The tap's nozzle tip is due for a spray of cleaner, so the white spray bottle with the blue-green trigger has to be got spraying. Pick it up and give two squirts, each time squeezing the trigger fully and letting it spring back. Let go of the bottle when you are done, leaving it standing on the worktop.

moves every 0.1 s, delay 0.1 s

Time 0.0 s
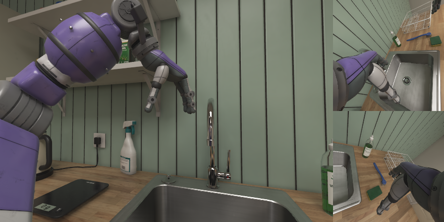C498 R580505278500600500589500545096t515488623i521606624m504606625r487607622e568498204 L502495340500600500411500455096t515512623i521394624m504394625r487393622e431500315

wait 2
Li501500500r500511501
Li502500500m501500500r500542494
Li502500500m502500500r502563467
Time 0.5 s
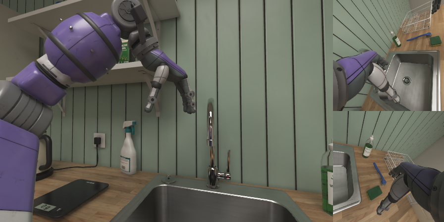C498 R580505278500600500589500545096t515488623i521606624m504606625r487607622e568498204 L502495340500600500411500455096t515512623i522395624m504394625r487402622e431500315

Lr503549448
Lr502521457
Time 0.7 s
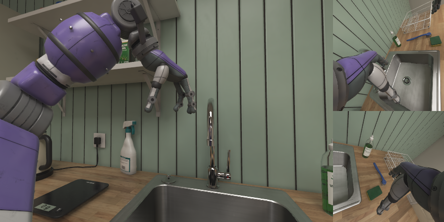C498 R580505278500600500589500545096t515488623i521606624m504606625r487607622e568498204 L502495340500600500411500455096t515512623i523395624m505394625r489451601e431500315

Lr501502478
Lr500499492
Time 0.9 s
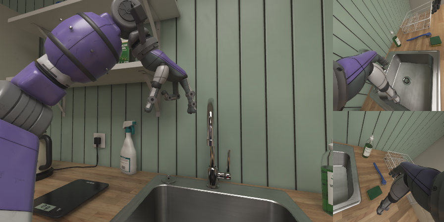C498 R580505278500600500589500545096t515488623i521606624m504606625r487607622e568498204 L502495340500600500411500455096t515512623i523394624m506394625r490460571e431500315

Li500502501
L500501502500498498500t500494501i500508501m500506500r500500499
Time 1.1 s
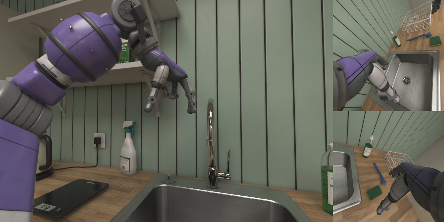C498 R580505278500600500589500545096t515488623i521606624m504606625r487607622e568498204 L502495340500600500411500455096t515512623i523395624m506394625r490460567e431500315

L499503506500494496500t500489501m500511500
L497506511500489493500t500492501m500505500
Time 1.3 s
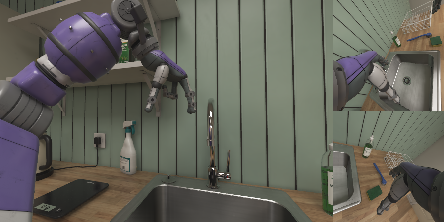C498 R580505278500600500589500545096t515488623i521606624m504606625r487607622e568498204 L502495341502600500412502453095t515508624i523401626m506398625r490460566e430501316

L496508515500486491500t500495500i501503500m500505500
L496508517500483489500t500496501r500500499
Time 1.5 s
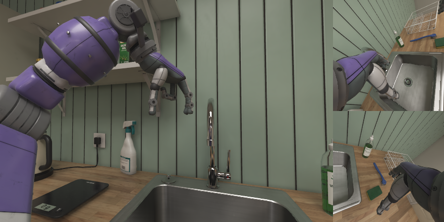C498 R580505278500600500589500545096t515488623i521606624m504606625r487607622e568498204 L502497343507600500416506446086t515503624i523403625m506402625r490460566e427504317

L496508517500483489500t500491501i500505501m500505500r500500497
L496509517500483488500t500498500i500501500m500501500r500501500
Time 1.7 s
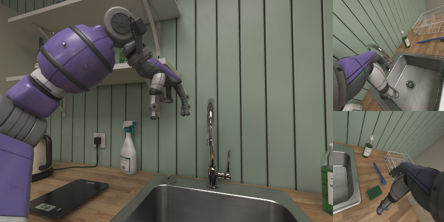C498 R580505278500600500589500545096t515488623i521606624m504606625r487607622e569498204 L501498347515599501424512436081t515500625i524405626m506405625r490460566e425508318

L497510517500483488500t500503499r500500501
L496510517499482489500
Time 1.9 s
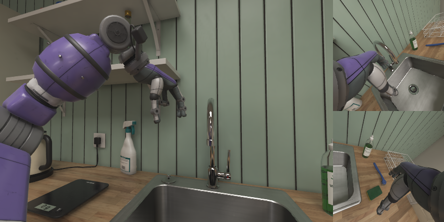C498 R580505278500600500589500545096t515488623i521606624m504606625r487607622e568498204 L501500350523597504433518428077t515497625i524406626m506406625r490460565e423513319

L496509517500482489500
L496509517500483489500t500501500
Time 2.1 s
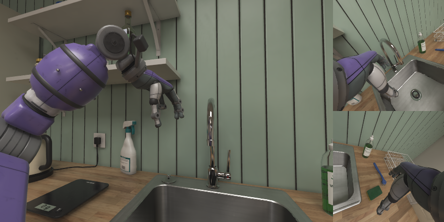C498 R580505278500600500589500545096t515488623i521606624m504606625r487607622e569498204 L500502354530595506445523420081t515501624i524406626m506405625r490460566e421517320

L497509517500483489500
L497509517500483489500
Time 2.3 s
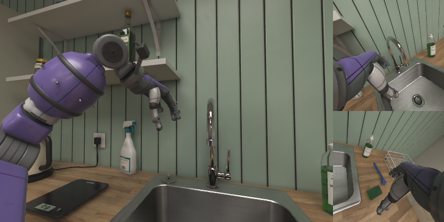C498 R580505278500600500589500545096t515488623i521606624m504606625r487607622e568498204 L500504358537592510457527414081t515501624i524405626m506405625r490460566e420521322

L497509516500483489500e494513500
L497510516500483489500
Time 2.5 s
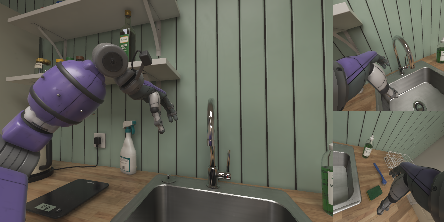C498 R580505278500600500589500545096t515488623i521606624m504606625r487607622e569498204 L500505361543589515470530409081t515501624i524405626m506405625r490460566e419525322

L496510516500483489500
L497510516500483489500
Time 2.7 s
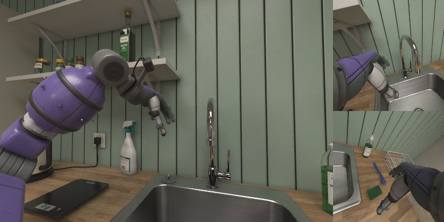C498 R580505278500600500589500545096t515488623i521606624m504606625r487607622e568498204 L499507365548586520484531406081t515501624i524405626m506405625r490460566e418527322

L497509516500483489500
L497509516500483489500
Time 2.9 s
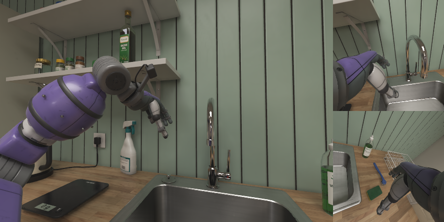C498 R580505278500600500589500545096t515488623i521606624m504606625r487607622e568498204 L499509368552582526498532405081t515501624i524405626m506405625r490460566e417528321

L497510516499482489500
L498510516499482489500
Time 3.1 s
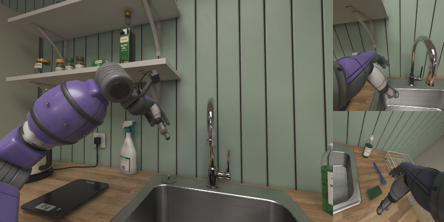C498 R580505278500600500589500545096t515488623i521606624m504606625r487607622e568498204 L498511372554577533512531406081t515501624i524405626m506405625r490460566e416528321

L498510516500483489500
L498510516500483488500
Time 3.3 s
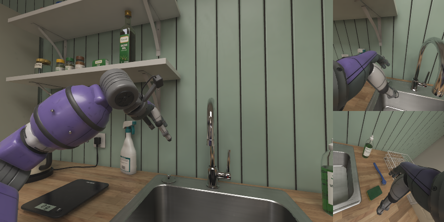C498 R580505278500600500589500545096t515488623i521606624m504606625r487607622e568498204 L498513376556573539526529408081t515501624i524405626m506405625r490460566e416528321

L498509516500483488500
L499510516500483489500
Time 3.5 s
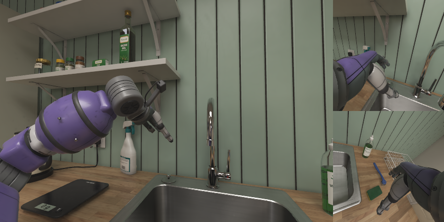C498 R580505278500600500589500545096t515488623i521606624m504606625r487607622e568498204 L497514379557568546539526412081t515501624i524405626m506405625r490460566e417529322

L498510516500482489500
L497510516500482488500
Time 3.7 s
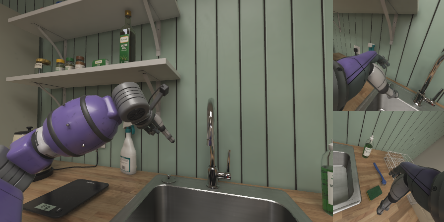C498 R580505278500600500589500545096t515488623i521606624m504606625r487607622e568498204 L497516383556564553551523417081t515501624i524405626m506405625r490460566e419529324

L497510517500483488500
L490509520500484487500
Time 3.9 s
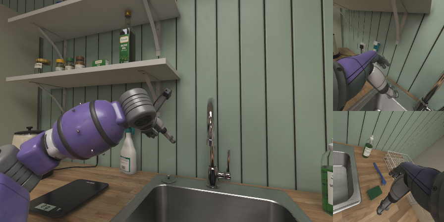C498 R580505278500600500589500545096t515488623i521606624m504606625r487607622e568498204 L496518386554559559563518425081t515501624i524405626m506405625r490460566e421530326

L480509526501486486500
L468506529504490485500
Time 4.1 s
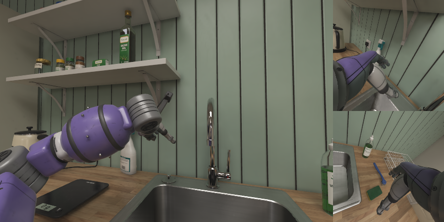C498 R580505278500600500589500545096t515488623i521606624m504606625r487607622e568498204 L494520391553554566573511432081t515501624i524405626m506405625r490460566e421530325

L457504531505494485500
L450503532506497486500
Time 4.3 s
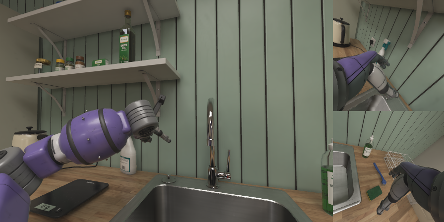C498 R580505278500600500589500545096t515488623i521606624m504606625r487607622e568498204 L487521397554546570578505437081t515501624i524405626m506405625r490460566e415530321

L447502532506499487500
L448502531506501487500
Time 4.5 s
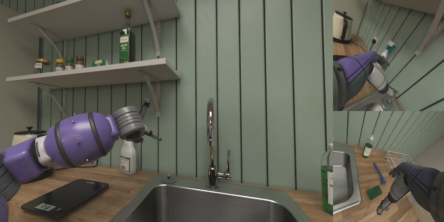C498 R580505278500600500589500545096t515488623i521606624m504606625r487607622e568498204 L477521404557538573579500438081t515501624i524405626m506405625r490460566e410531315

L448501531506501487500
L449501530506501488500
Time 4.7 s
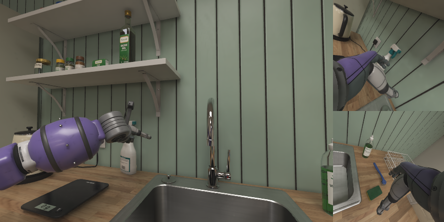C498 R580505278500600500589500545096t515488623i521606624m504606625r487607622e568498204 L467521411561529574578495437081t515501624i524405626m506405625r490460566e406534311

L448501531507500487500
L450502531507500487500
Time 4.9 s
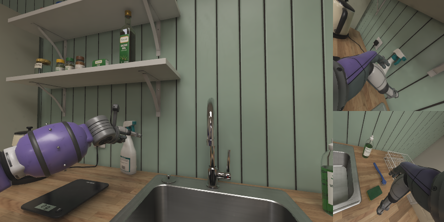C498 R580505278500600500589500545096t515488623i521606624m504606625r487607622e568498204 L456521417564521574577491437081t515501624i524405626m506405625r490460566e404537309

L450502531507500488500
L457501527506500490500
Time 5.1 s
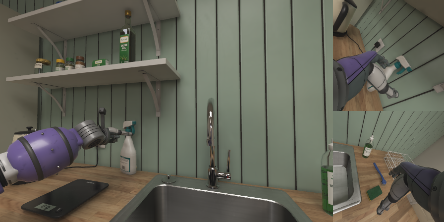C498 R580505278500600500589500545096t515488623i521606624m504606625r487607622e568498204 L446521424565511575576487436081t515501624i524405626m506405625r490460566e404539309

L467500520504500492500
L481500512502500495500
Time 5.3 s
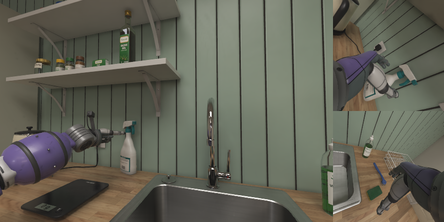C498 R580505278500600500589500545096t515488623i521606624m504606625r487607622e568498204 L437521429566503575574484435081t515501624i524405626m506405625r490460566e404540309

L492500505501500498500
hold
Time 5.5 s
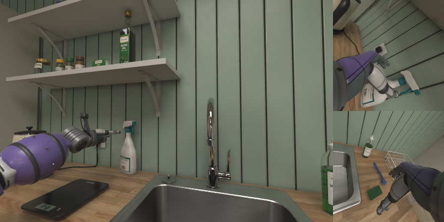C498 R580505278500600500589500545096t515488623i521606624m504606625r487607622e568498204 L434521431566500575574483435081t515501624i524405626m506405625r490460566e405540310

hold
L502500501
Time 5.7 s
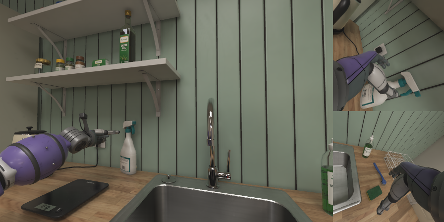C498 R580505278500600500589500545096t515488623i521606624m504606625r487607622e568498204 L434521431566500575574483435081t515501624i524405626m506405625r490460566e405540310

L507500505
L514499510500501500500
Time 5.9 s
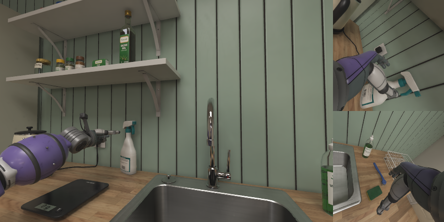C498 R580505278500600500589500545096t515488623i521606624m504606625r487607622e568498204 L435521432566500575574483435081t515501624i524405626m506405625r490460566e405540311

L522499516
L526499520500501500500
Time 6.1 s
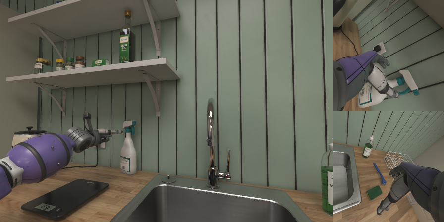C498 R580505278500600500589500545096t515488623i521606624m504606625r487607622e568498204 L439520435567500574573483434081t515501624i524405626m506405625r490460566e408540314

L524500520
L520500519
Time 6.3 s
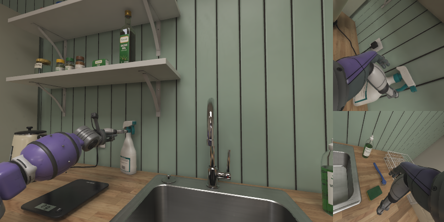C498 R580505278500600500589500545096t515488623i521606624m504606625r487607622e568498204 L444520439568500574573483433081t515501624i524405626m506405625r490460566e412540319

L516500517
L515500516
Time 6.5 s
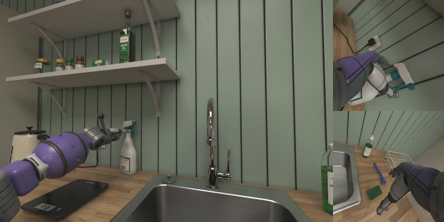C498 R580505278500600500589500545096t515488623i521606624m504606625r487607622e568498204 L448520443568500574573483434081t515501624i524405626m506405625r490460566e415540322

L512500513
L508500509
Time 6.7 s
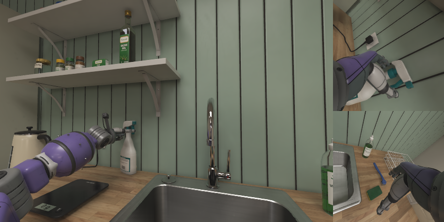C498 R580505278500600500589500545096t515488623i521606624m504606625r487607622e568498204 L451520445567500574573483434081t515501624i524405626m506405625r490460566e418541325

hold
L501500501
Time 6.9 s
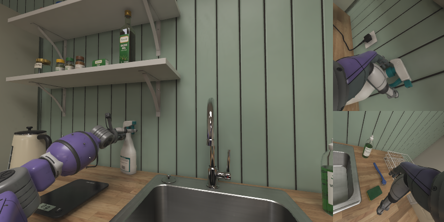C498 R580505278500600500589500545096t515488623i521606624m504606625r487607622e568498204 L451520446567500574573483434081t515501624i524405626m506405625r490460566e419541326

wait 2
Lt500494500i500504500m500505500
hold
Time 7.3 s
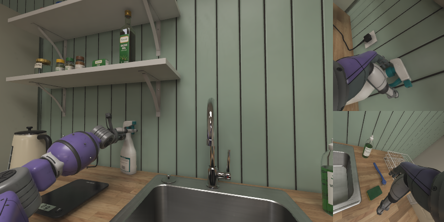C498 R580505278500600500589500545096t515488623i521606624m504606625r487607622e568498204 L452520447567500574573483434081t515501624i524406626m506405625r490460566e419541326

Lt500495500i500504500m500505500
Lt500495500i500504500m500505500
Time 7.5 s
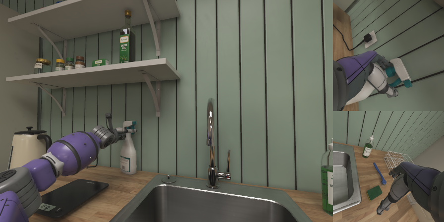C498 R580505278500600500589500545096t515488623i521606624m504606625r487607622e568498204 L452520447567500574573483434072t515496624i524409626m506410625r490460566e419541326

Lt500495500i500504500m500505500
Lt500495500i500504500m501505500
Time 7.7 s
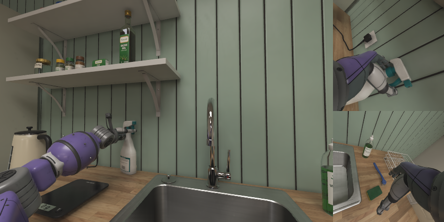C498 R580505278500600500589500545096t515488623i521606624m504606625r487607622e568498204 L452520447567500574573483434067t515494624i524412626m506413625r490460566e419541326

Lt500495500i500504500m501505500
Lt500500501i500505500m501500500
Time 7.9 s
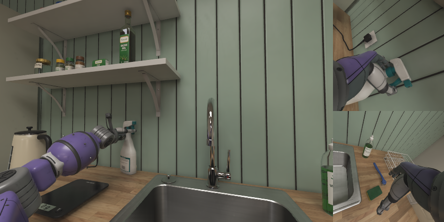C498 R580505278500600500589500545096t515488623i521606624m504606625r487607622e568498204 L452520447567500574573483434061t515491624i524415625m507415625r490460566e419541326

Lt500501500i500505500m500499500
Lt500497500i500501500m499502500
Lt500492500i500502500m499504500r500500498
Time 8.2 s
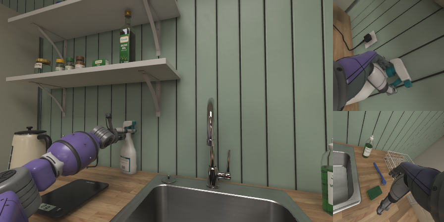C498 R580505278500600500589500545096t515488623i521606624m504606625r487607622e568498204 L451520447567500574573483434062t515492625i524416626m506414625r490460566e419541326

Lr500500497
Lt500494500i499504500m500504499r500500497
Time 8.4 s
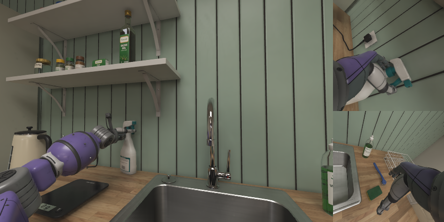C498 R580505278500600500589500545096t515488623i521606624m504606625r487607622e568498204 L451520447567500574573483434060t515490625i524415626m506414626r490460564e419541326

Lr500500497
Lr500500497
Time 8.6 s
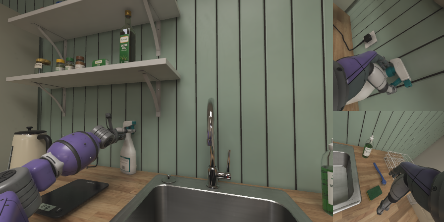C498 R580505278500600500589500545096t515488623i521606624m504606625r487607622e568498204 L451520447567500574573483434060t515490625i524415626m506414625r490460562e419541326

Lr500500497
hold
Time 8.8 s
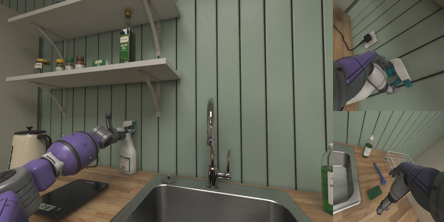C498 R580505278500600500589500545096t515488623i521606624m504606625r487607622e568498204 L451520447567500574573483434060t515490625i524415626m506414625r490460560e419541326

L500498500r500499498
L500494500
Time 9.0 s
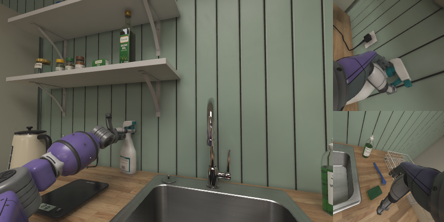C498 R580505278500600500589500545096t515488623i521606624m504606625r487607622e568498204 L451520447567500574573483434060t514490625i523415626m506414625r490459559e419541326

L501487499
L503478496501500501500t503496500r500499500
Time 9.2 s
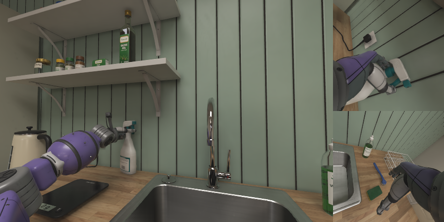C498 R580505278500600500589500545096t515488623i521606624m504606625r487607622e568498204 L452518447567501574573483434060t513489625i523416626m506415625r490459558e420540327

L508473491503500502500i501502500
L514469484505501503500
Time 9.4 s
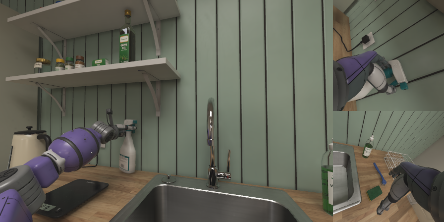C498 R580505278500600500589500545096t515488623i521606624m504606625r487607622e568498204 L453514445567501574573484434059t514489625i523417626m505414625r490458558e420540327

L523474476506501505500
L530484469507502506500
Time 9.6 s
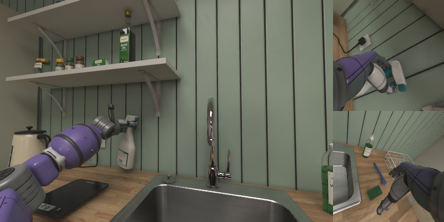C498 R580505278500600500589500545096t515488623i521606624m504606625r487607622e568498204 L457508441568500574573489433059t515489625i523417626m505414625r490458559e419539326

L535494465508502506500t501496500
L535498464508502506500t499496500
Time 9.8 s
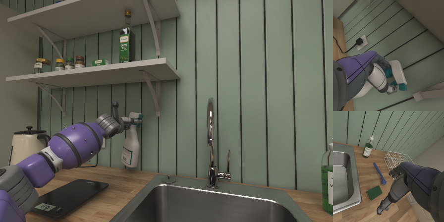C498 R580505278500600500589500545096t515488623i521606624m504606625r487607622e568498204 L464507434569499573573495431060t516490625i523416626m505415625r490458559e416540323

L536499463508503506500
L536498463508503507500
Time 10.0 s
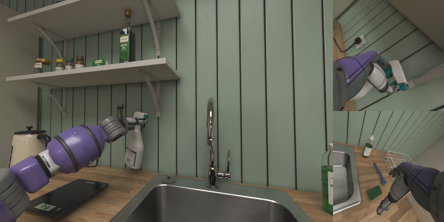C498 R580505278500600500589500545096t515488623i521606624m504606625r487607622e568498204 L471507426570498572572501430060t516490625i522417626m505414625r490458559e414541321

L531498468507502506500
L525498476506502505500t497495499m501504500
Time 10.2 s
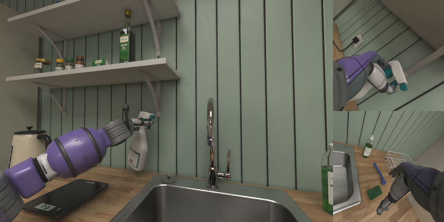C498 R580505278500600500589500545096t515488623i521606624m504606625r487607622e568498204 L478507419571498571571507430060t516490625i521417625m506415625r490458559e413541321

L515498486504501503500
L506498493
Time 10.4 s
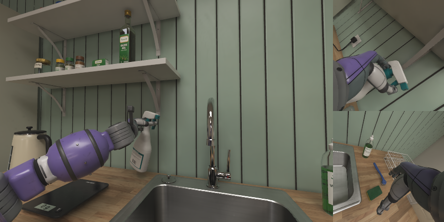C498 R580505278500600500589500545096t515488623i521606624m504606625r487607622e568498204 L482507416571497570570510429060t516491624i521417625m506415625r490458559e413542321

hold
L500498499501501502500
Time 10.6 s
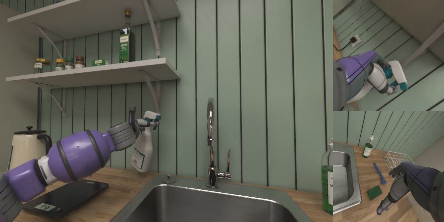C498 R580505278500600500589500545096t515488623i521606624m504606625r487607622e568498204 L482507415571497570570511429060t515491624i521417625m506415625r490458559e413542321

L500498500502501502500
hold
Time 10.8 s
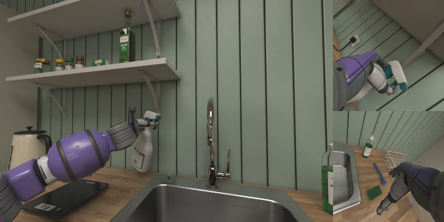C498 R580505278500600500589500545096t515488623i521606624m504606625r487607622e568498204 L482507416572497569569511429060t515491624i521417625m506415625r490458559e413542320

hold
hold
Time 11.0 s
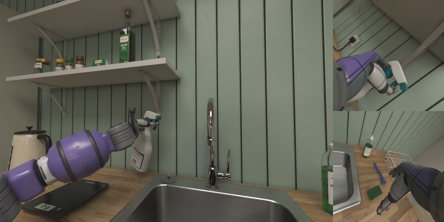C498 R580505278500600500589500545096t515488623i521606624m504606625r487607622e568498204 L482507416572497569569512429060t515491624i521417625m506415625r490458559e413542320

hold
hold
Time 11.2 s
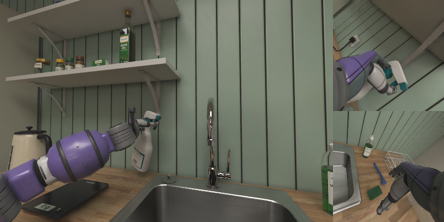C498 R580505278500600500589500545096t515488623i521606624m504606625r487607622e568498204 L482507416572497569569512429060t515491624i521417625m506415625r490458559e413542320

L500498498
hold
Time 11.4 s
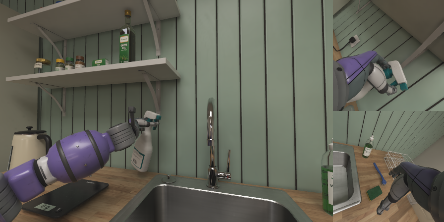C498 R580505278500600500589500545096t515488623i521606624m504606625r487607622e568498204 L482507416572497569569512429060t515491624i521417625m506415625r490458559e413542320

hold
hold
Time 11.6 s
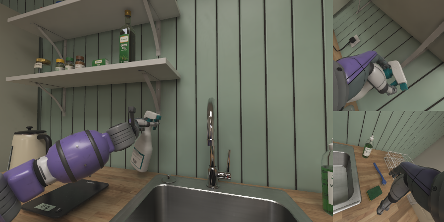C498 R580505278500600500589500545096t515488623i521606624m504606625r487607622e568498204 L482507415572497569569512429060t515491624i521417625m506415625r490458559e413542320

Lt497491500i504502500m500504500r500500501
Lt498481498i503507499m500509498
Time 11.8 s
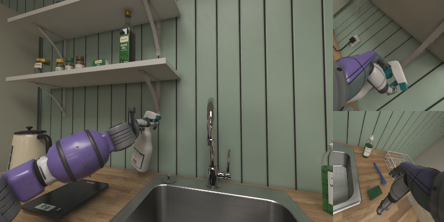C498 R580505278500600500589500545096t515488623i521606624m504606625r487607622e568498204 L482507415572497569569512429060t515490624i521417625m506415625r490458559e413542320

Lt499470495i503512499m500515497r500500499
Lt499468494i502514499m499516497
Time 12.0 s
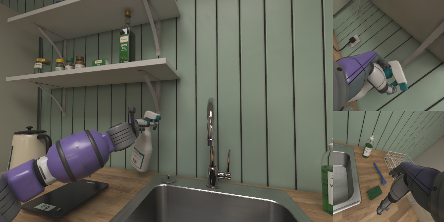C498 R580505278500600500589500545096t515488623i521606624m504606625r487607622e568498204 L482507415572497569569512429056t514488624i521418625m507416625r490458559e413542320

Lt500468493i502516498m499518496r500499498
Lt501468493i502516498m499519496r500499498
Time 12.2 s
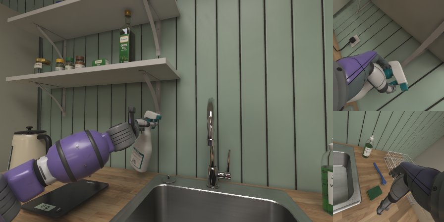C498 R580505278500600500589500545096t515488623i521606624m504606625r487607622e568498204 L482507415572497569569512429052t514486624i521420625m506418625r490458558e413542320

hold
hold
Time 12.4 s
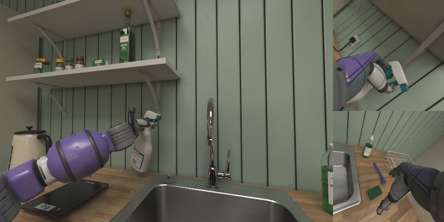C498 R580505278500600500589500545096t515488623i521606624m504606625r487607622e568498204 L482507415572497569569512429051t514486624i521422625m506419625r490457556e413542320

hold
Lt500471494i502511499m499514497r500500499
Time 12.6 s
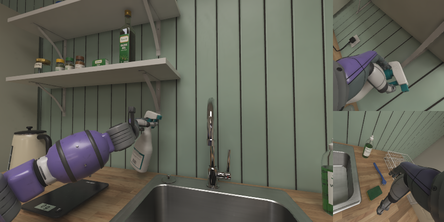C498 R580505278500600500589500545096t515488623i521606624m504606625r487607622e568498204 L482507415572497569569512429050t514486624i521422625m506420625r490457556e413542320

Lt499480496i503507499m500510498
Lt499485498i503505500m500507499
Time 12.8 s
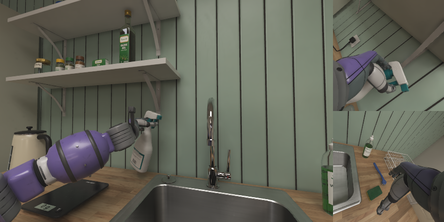C498 R580505278500600500589500545096t515488623i521606624m504606625r487607622e568498204 L482507415572497569569512429052t513487624i521421625m506419625r490457556e413542320

Lt499489499i503503500m500506499
Lt499490499i503502500m499505499
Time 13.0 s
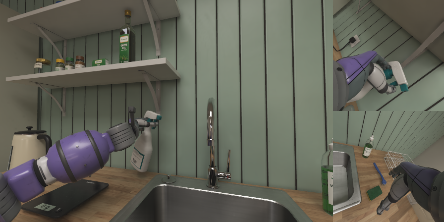C498 R580505278500600500589500545096t515488623i521606624m504606625r487607622e568498204 L482507415572497569569512429056t513489624i522420626m506417626r490457555e413542320

Lt499491499i503502500m499505499r500500501
Lt500491499i503501499m499505499r500501502
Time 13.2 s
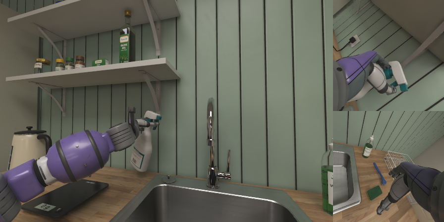C498 R580505278500600500589500545096t515488623i521606624m504606625r487607622e568498204 L482507415572497569569512429059t514491624i522419626m506416626r490457556e413542320

Lt500492500i503501500r500501503
Lm500504499r500501503
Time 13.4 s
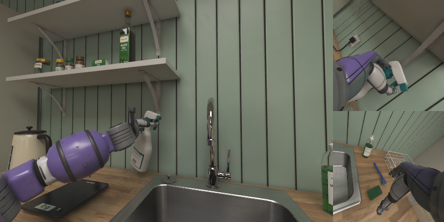C498 R580505278500600500589500545096t515488623i521606624m504606625r487607622e568498204 L482507415572497569569512429059t515491624i522419625m506416626r490458557e413542320

Lt499493500r500501503
Lr500501503
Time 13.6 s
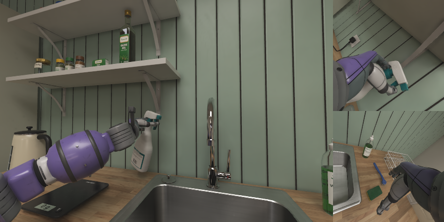C498 R580505278500600500589500545096t515488623i521606624m504606625r487607622e568498204 L482507415572497569569512429059t515491625i522419625m506416625r490458559e413542320

Li502501500m500504500r500501503
Lt499494500
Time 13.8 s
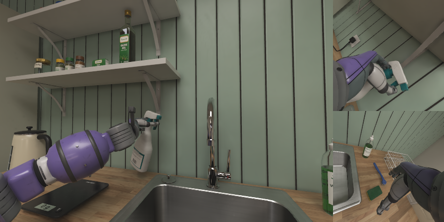C498 R580505278500600500589500545096t515488623i521606624m504606625r487607622e568498204 L482507415572497569569512429059t515491625i521419625m506416625r490459561e413542320

Lr500500502
Lt499491499i503501500m500505499
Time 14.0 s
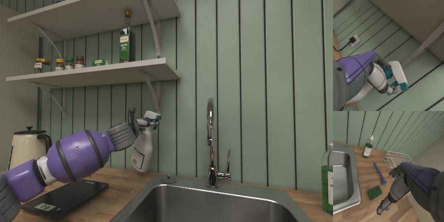C498 R580505278500600500589500545096t515488623i521606624m504606625r487607622e568498204 L482507415572497569569512429059t515492625i521419625m506416626r490459562e413542320

Lt499480498i503506499m500509498
Lt500469495i502512499m500514497r500500498
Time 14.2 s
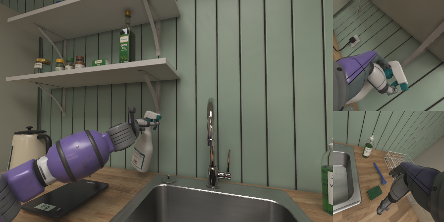C498 R580505278500600500589500545096t515488623i521606624m504606625r487607622e568498204 L482507415572497569569512429058t516491624i521419625m506417625r490459563e413542320

Lt500463492i502516498m499518496r500500497
Lm499518496
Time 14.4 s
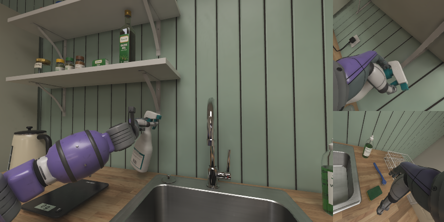C498 R580505278500600500589500545096t515488623i521606624m504606625r487607622e568498204 L482507415572497569569512429052t515486624i521420625m506418625r490459561e413542320

Li502515498r500500497
Lt500469493i502515498
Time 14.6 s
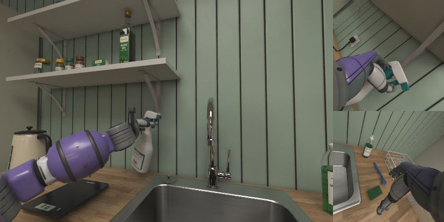C498 R580505278500600500589500545096t515488623i521606624m504606625r487607622e568498204 L482507415572497569569512429050t515485624i521421625m506419625r490459560e413542320

Lr500499497
hold
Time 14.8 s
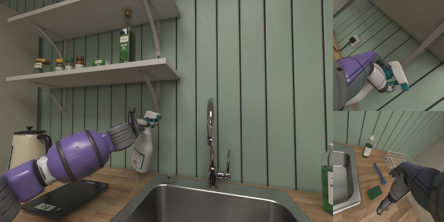C498 R580505278500600500589500545096t515488623i521606624m504606625r487607622e568498204 L482507415572497569569512429050t514485624i521422625m506419625r490459558e413542320

Lt500473494i502512499m499514497r500499498
Lt499481497i503508499m500510498r500499499
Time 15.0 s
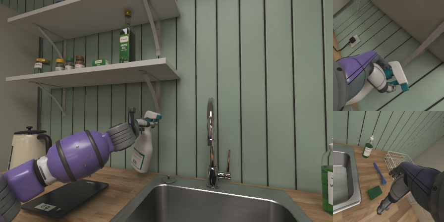C498 R580505278500600500589500545096t515488623i521606624m504606625r487607622e568498204 L482507415572497569569512429050t514485624i521421625m506419625r490458557e413542320

Lt499486498i503505499m500508498r500499499
Lt498489499i504503500m500506499
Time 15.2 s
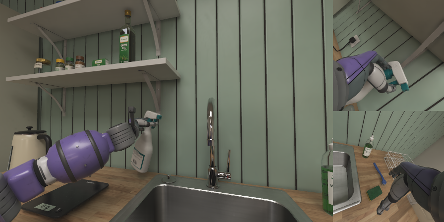C498 R580505278500600500589500545096t515488623i521606624m504606625r487607622e568498204 L482507415572497569569512429054t514488624i521421625m506418626r490457556e413542320

Lt498490499i503502500m499506499
Lt499491499i503502500m499505499
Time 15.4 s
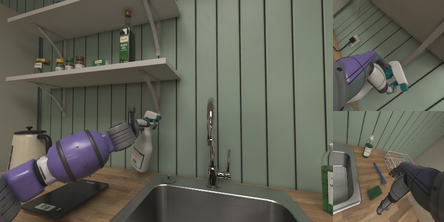C498 R580505278500600500589500545096t515488623i521606624m504606625r487607622e568498204 L482507415572497569569512429057t514490625i522419625m506417626r490457556e413542320

Lt499491499i503502500m499505499r500500502
Lt500492499i503501500m500505499r500501503
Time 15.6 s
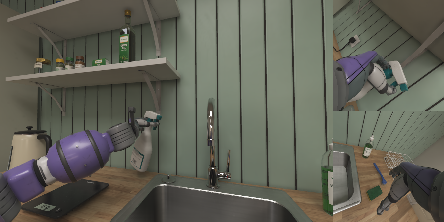C498 R580505278500600500589500545096t515488623i521606624m504606625r487607622e568498204 L482507415572497569569512429059t514491624i521419625m506416626r490457556e413542320

Lt500492500m500504499r500501503
Lt500493500r500501503
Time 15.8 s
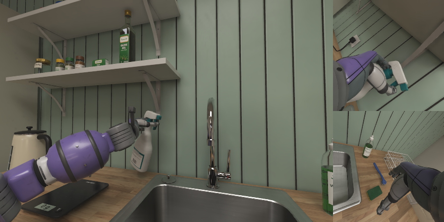C498 R580505278500600500589500545096t515488623i521606624m504606625r487607622e568498204 L482507415572497569569512429059t515491624i521419625m506416626r490458559e413542320

Lr500501503
hold
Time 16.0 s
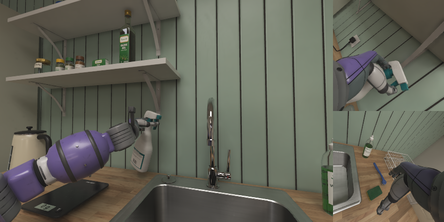C498 R580505278500600500589500545096t515488623i521606624m504606625r487607622e568498204 L482507415572497569569512429059t515492624i521419625m506416625r490459560e413542320

Lt499493500r500501502
Li502500500
Lt499494500r500500502
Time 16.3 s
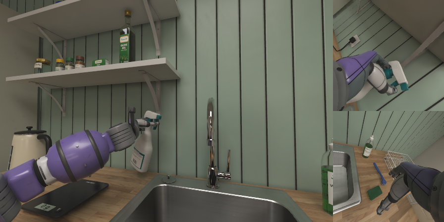C498 R580505278500600500589500545096t515488623i521606624m504606625r487607622e568498204 L482507415572497569569512429059t515492624i521419625m506416625r490459562e413542320

L499498501t499492500i503501500
L493498507500499499500t498490499i503502500m500505499r500500499
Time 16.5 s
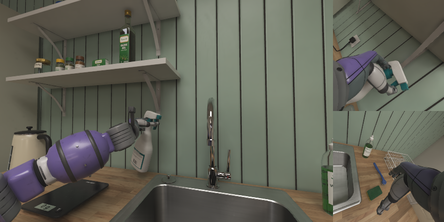C498 R580505278500600500589500545096t515488623i521606624m504606625r487607622e568498204 L482507415572497569569512429059t516492624i521419625m506416625r490459563e413542320

L485498514498498496500r500500497
L475499523496498493500
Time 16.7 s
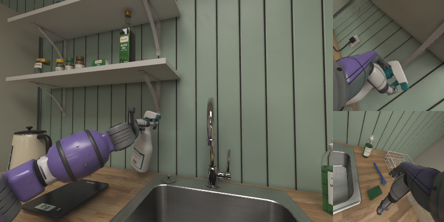C498 R580505278500600500589500545096t515488623i521606624m504606625r487607622e568498204 L480507417571496570570510429059t516491624i521419625m506417625r490459562e413542321

L469499530494498491500r500499498
L466500533493498490500
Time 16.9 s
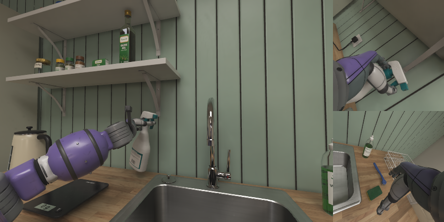C498 R580505278500600500589500545096t515488623i521606624m504606625r487607622e568498204 L475507423570495571571503430059t515491624i521419625m506416625r490459561e414541321

L467499533494497490500
L466499532494497490500
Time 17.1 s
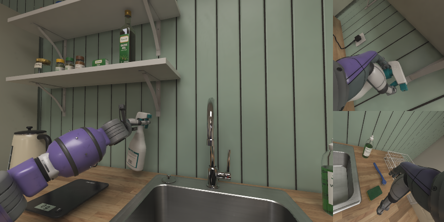C498 R580505278500600500589500545096t515488623i521606624m504606625r487607622e569498204 L468507430569493572572493431059t513490624i521419625m506416625r490458560e416541323

L467501532494497490500
L472506527495498492500
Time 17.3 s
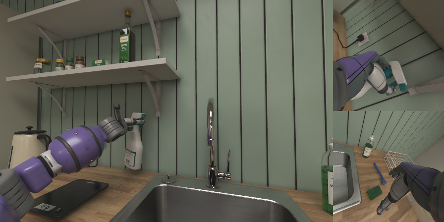C498 R580505278500600500589500545096t515488623i521606624m504606625r487607622e568498204 L461508437567492574573485433059t512490624i521418625m507415625r490458560e418541325

L478512522497498495500
L486516514499499498500t504491500i503503500m499507499r500500499
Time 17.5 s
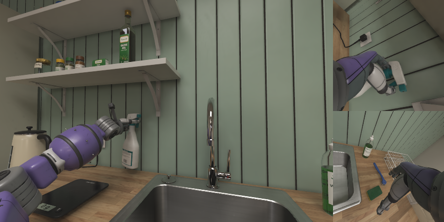C498 R580505278500600500589500545096t515488623i521606624m504606625r487607622e569498204 L455509443565491575572478434059t511490624i522418625m507415625r490458560e420540327

L491517507
L495514503
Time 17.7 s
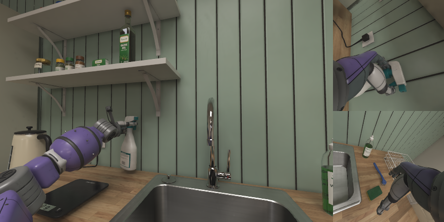C498 R580505278500600500589500545096t515488623i521606624m504606625r487607622e568498204 L453513445565491575572477435059t511490624i522418625m507415625r490458559e420541326

L498511501
L500507500
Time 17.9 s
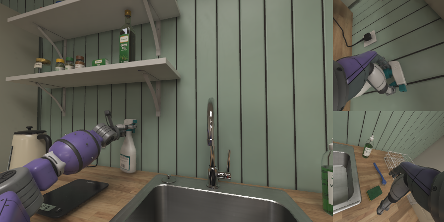C498 R580505278500600500589500545096t515488623i521606624m504606625r487607622e568498204 L452516446565490576572477435059t512490624i522418625m507415625r490458559e420541326

L501504499
hold
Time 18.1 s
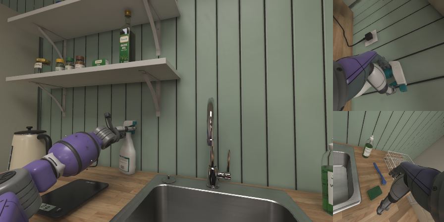C498 R580505278500600500589500545096t515488623i521606624m504606625r487607622e568498204 L452518446565490576572477435059t513490624i524418625m506415625r490458559e419541326

hold
hold
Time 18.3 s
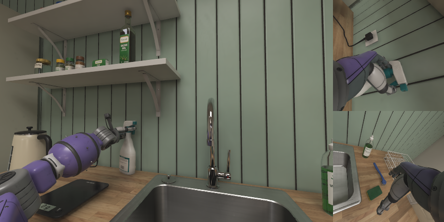C498 R580505278500600500589500545096t515488623i521606624m504606625r487607622e568498204 L452518446565490576572477435058t515490624i525418625m506415625r490458559e419542326

L500506500499500499500t501493500i500503500m500505500
L500510500t500498500i500501500m500502500
L500510500t499501500i499500500m500499500
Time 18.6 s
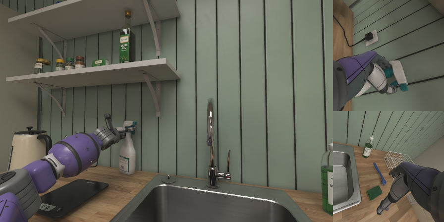C498 R580505278500600500589500545096t515488623i521606624m504606625r487607622e568498204 L452519446565490576572476435059t517490624i526418625m506415625r490458559e419542326

Lt498501500i499499500m499499500
Lt498501500i499498500m499498500
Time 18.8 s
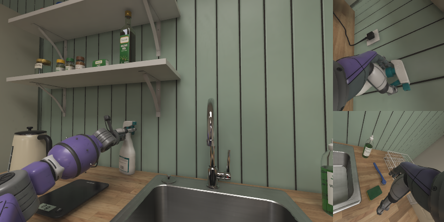C498 R580505278500600500589500545096t515488623i521606624m504606625r487607622e569498204 L452521446565490576572476435062t516492624i525417625m507414625r490458559e419542326

L500501499t499502500i500498500m499498500
L497501496t499505500i500494500m500495500r500500501
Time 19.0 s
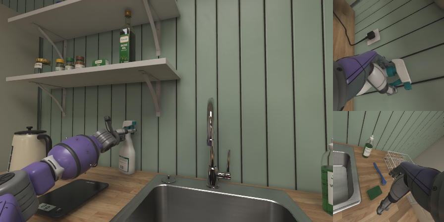C498 R580505278500600500589500545096t515488623i521606624m504606625r487607622e569498204 L452521446565490576572476435064t515492624i525415625m506412626r490458559e418542326

L493501492t500510500i499488500m500489500r500501504
L488502486t500514500i498483499m500483499r500501505e486502488
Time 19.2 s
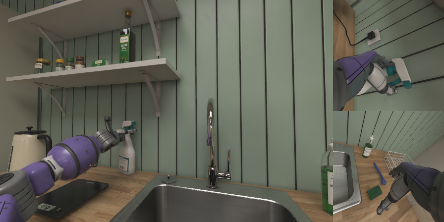C498 R580505278500600500589500545096t515488623i521606624m504606625r487607622e568498204 L451521445565490576572476435072t515496624i525410625m506408626r490458560e417542324

L486502482t500515499i498486499m500482499r500501505e483504484
L482501478i499495499m500492499
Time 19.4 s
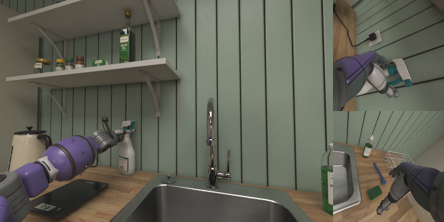C498 R580505278500600500589500545096t515488623i521606624m504606625r487607622e568498204 L449521442565490576572476435094t515506625i524398625m506396625r490459563e413543321

L479501476i500498500m501500500
L476499472m500503501r500500501
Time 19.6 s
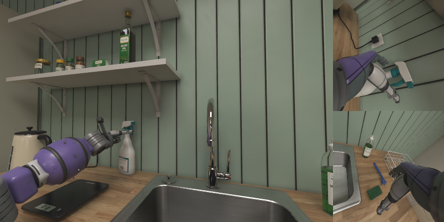C498 R580506278500600500589500545096t515488623i521606624m504606625r487607622e569498204 L445522438564490576572476435096t515512623i523397625m506391625r490460565e409544316

L475498470i501497499
L479498475m500501500
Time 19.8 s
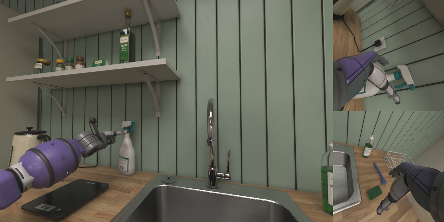C498 R580506278500600500589500545096t515488623i521606624m504606625r487607622e569498204 L440522432564490576572476435096t515512623i523394624m506393625r490460566e404543310

L484499482
L492500491
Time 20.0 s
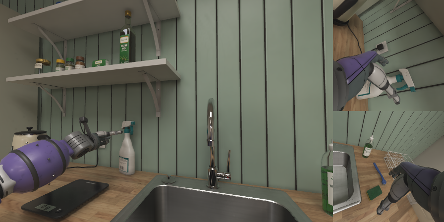C498 R580506278500600500589500545096t515488623i521606624m504606625r487607622e569498204 L436521427564490576572476435096t515512623i524394624m506394625r490460566e402543306

hold
L501500500
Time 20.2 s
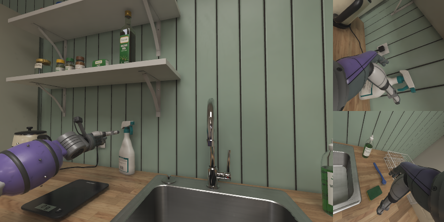C498 R580506278500600500589500545096t515488623i521606624m504606625r487607622e569498204 L434521425565490576572476435096t515512623i524394624m506394625r490460566e401543305

hold
hold
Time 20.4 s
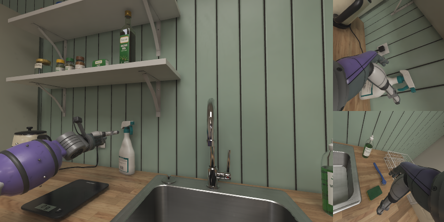C498 R580506278500600500589500545096t515488623i521606624m504606625r487607622e569498204 L434521425565490576572476435096t515512623i524394624m506394625r490460566e401543305

hold
hold
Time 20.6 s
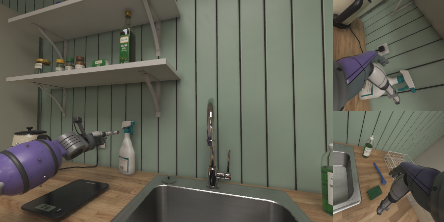C498 R580506278500600500589500545096t515488623i521606624m504606625r487607622e569498204 L434521425565490576572476435096t515512623i524394624m506394625r490460566e401543305

L500500501
hold
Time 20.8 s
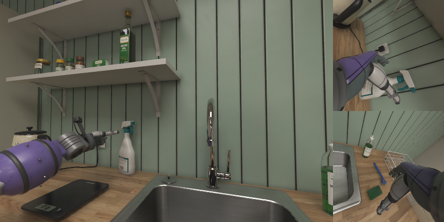C498 R580506278500600500589500545096t515488623i521606624m504606625r487607622e569498204 L434521425565490576572476435096t515512623i524394624m506394625r490460566e401543305

hold
hold
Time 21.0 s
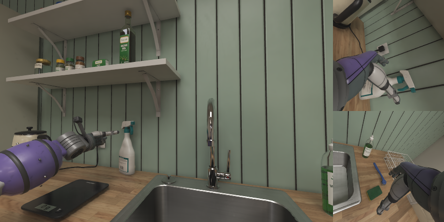C498 R580506278500600500589500545096t515488623i521606624m504606625r487607622e569498204 L434521426565490576572476435096t515512623i524394624m506394625r490460566e401543305

hold
hold
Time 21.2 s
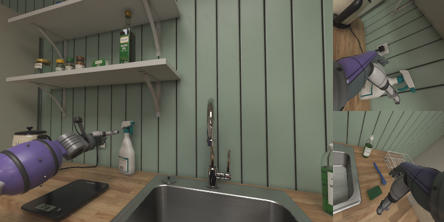C498 R580506278500600500589500545096t515488623i521606624m504606625r487607622e569498204 L434521426565490576572476435096t515512623i524394624m506394625r490460566e401543305

hold
hold
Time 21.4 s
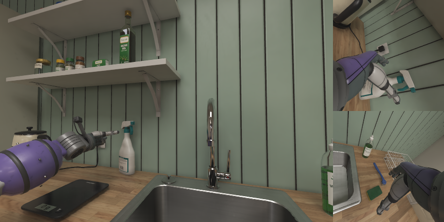C498 R580506278500600500589500545096t515488623i521606624m504606625r487607622e569498204 L434521426565490576572476435096t515512623i524394624m506394625r490460566e401543305

hold
hold
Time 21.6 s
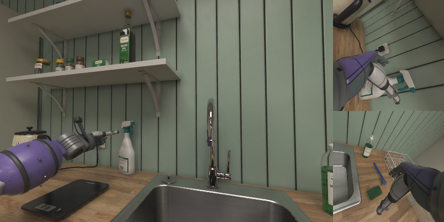C498 R580506278500600500589500545096t515488623i521606624m504606625r487607622e569498204 L434521426565490576572476435096t515512623i524394624m506394625r490460566e401543305

hold
hold
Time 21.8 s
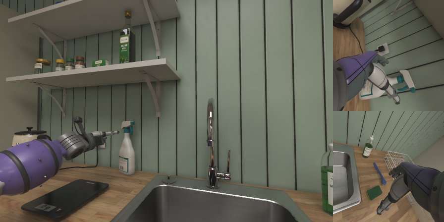C498 R580506278500600500589500545096t515488623i521606624m504606625r487607622e569498204 L434521426565490576572476435096t515512623i524394624m506394625r490460566e401543305

done
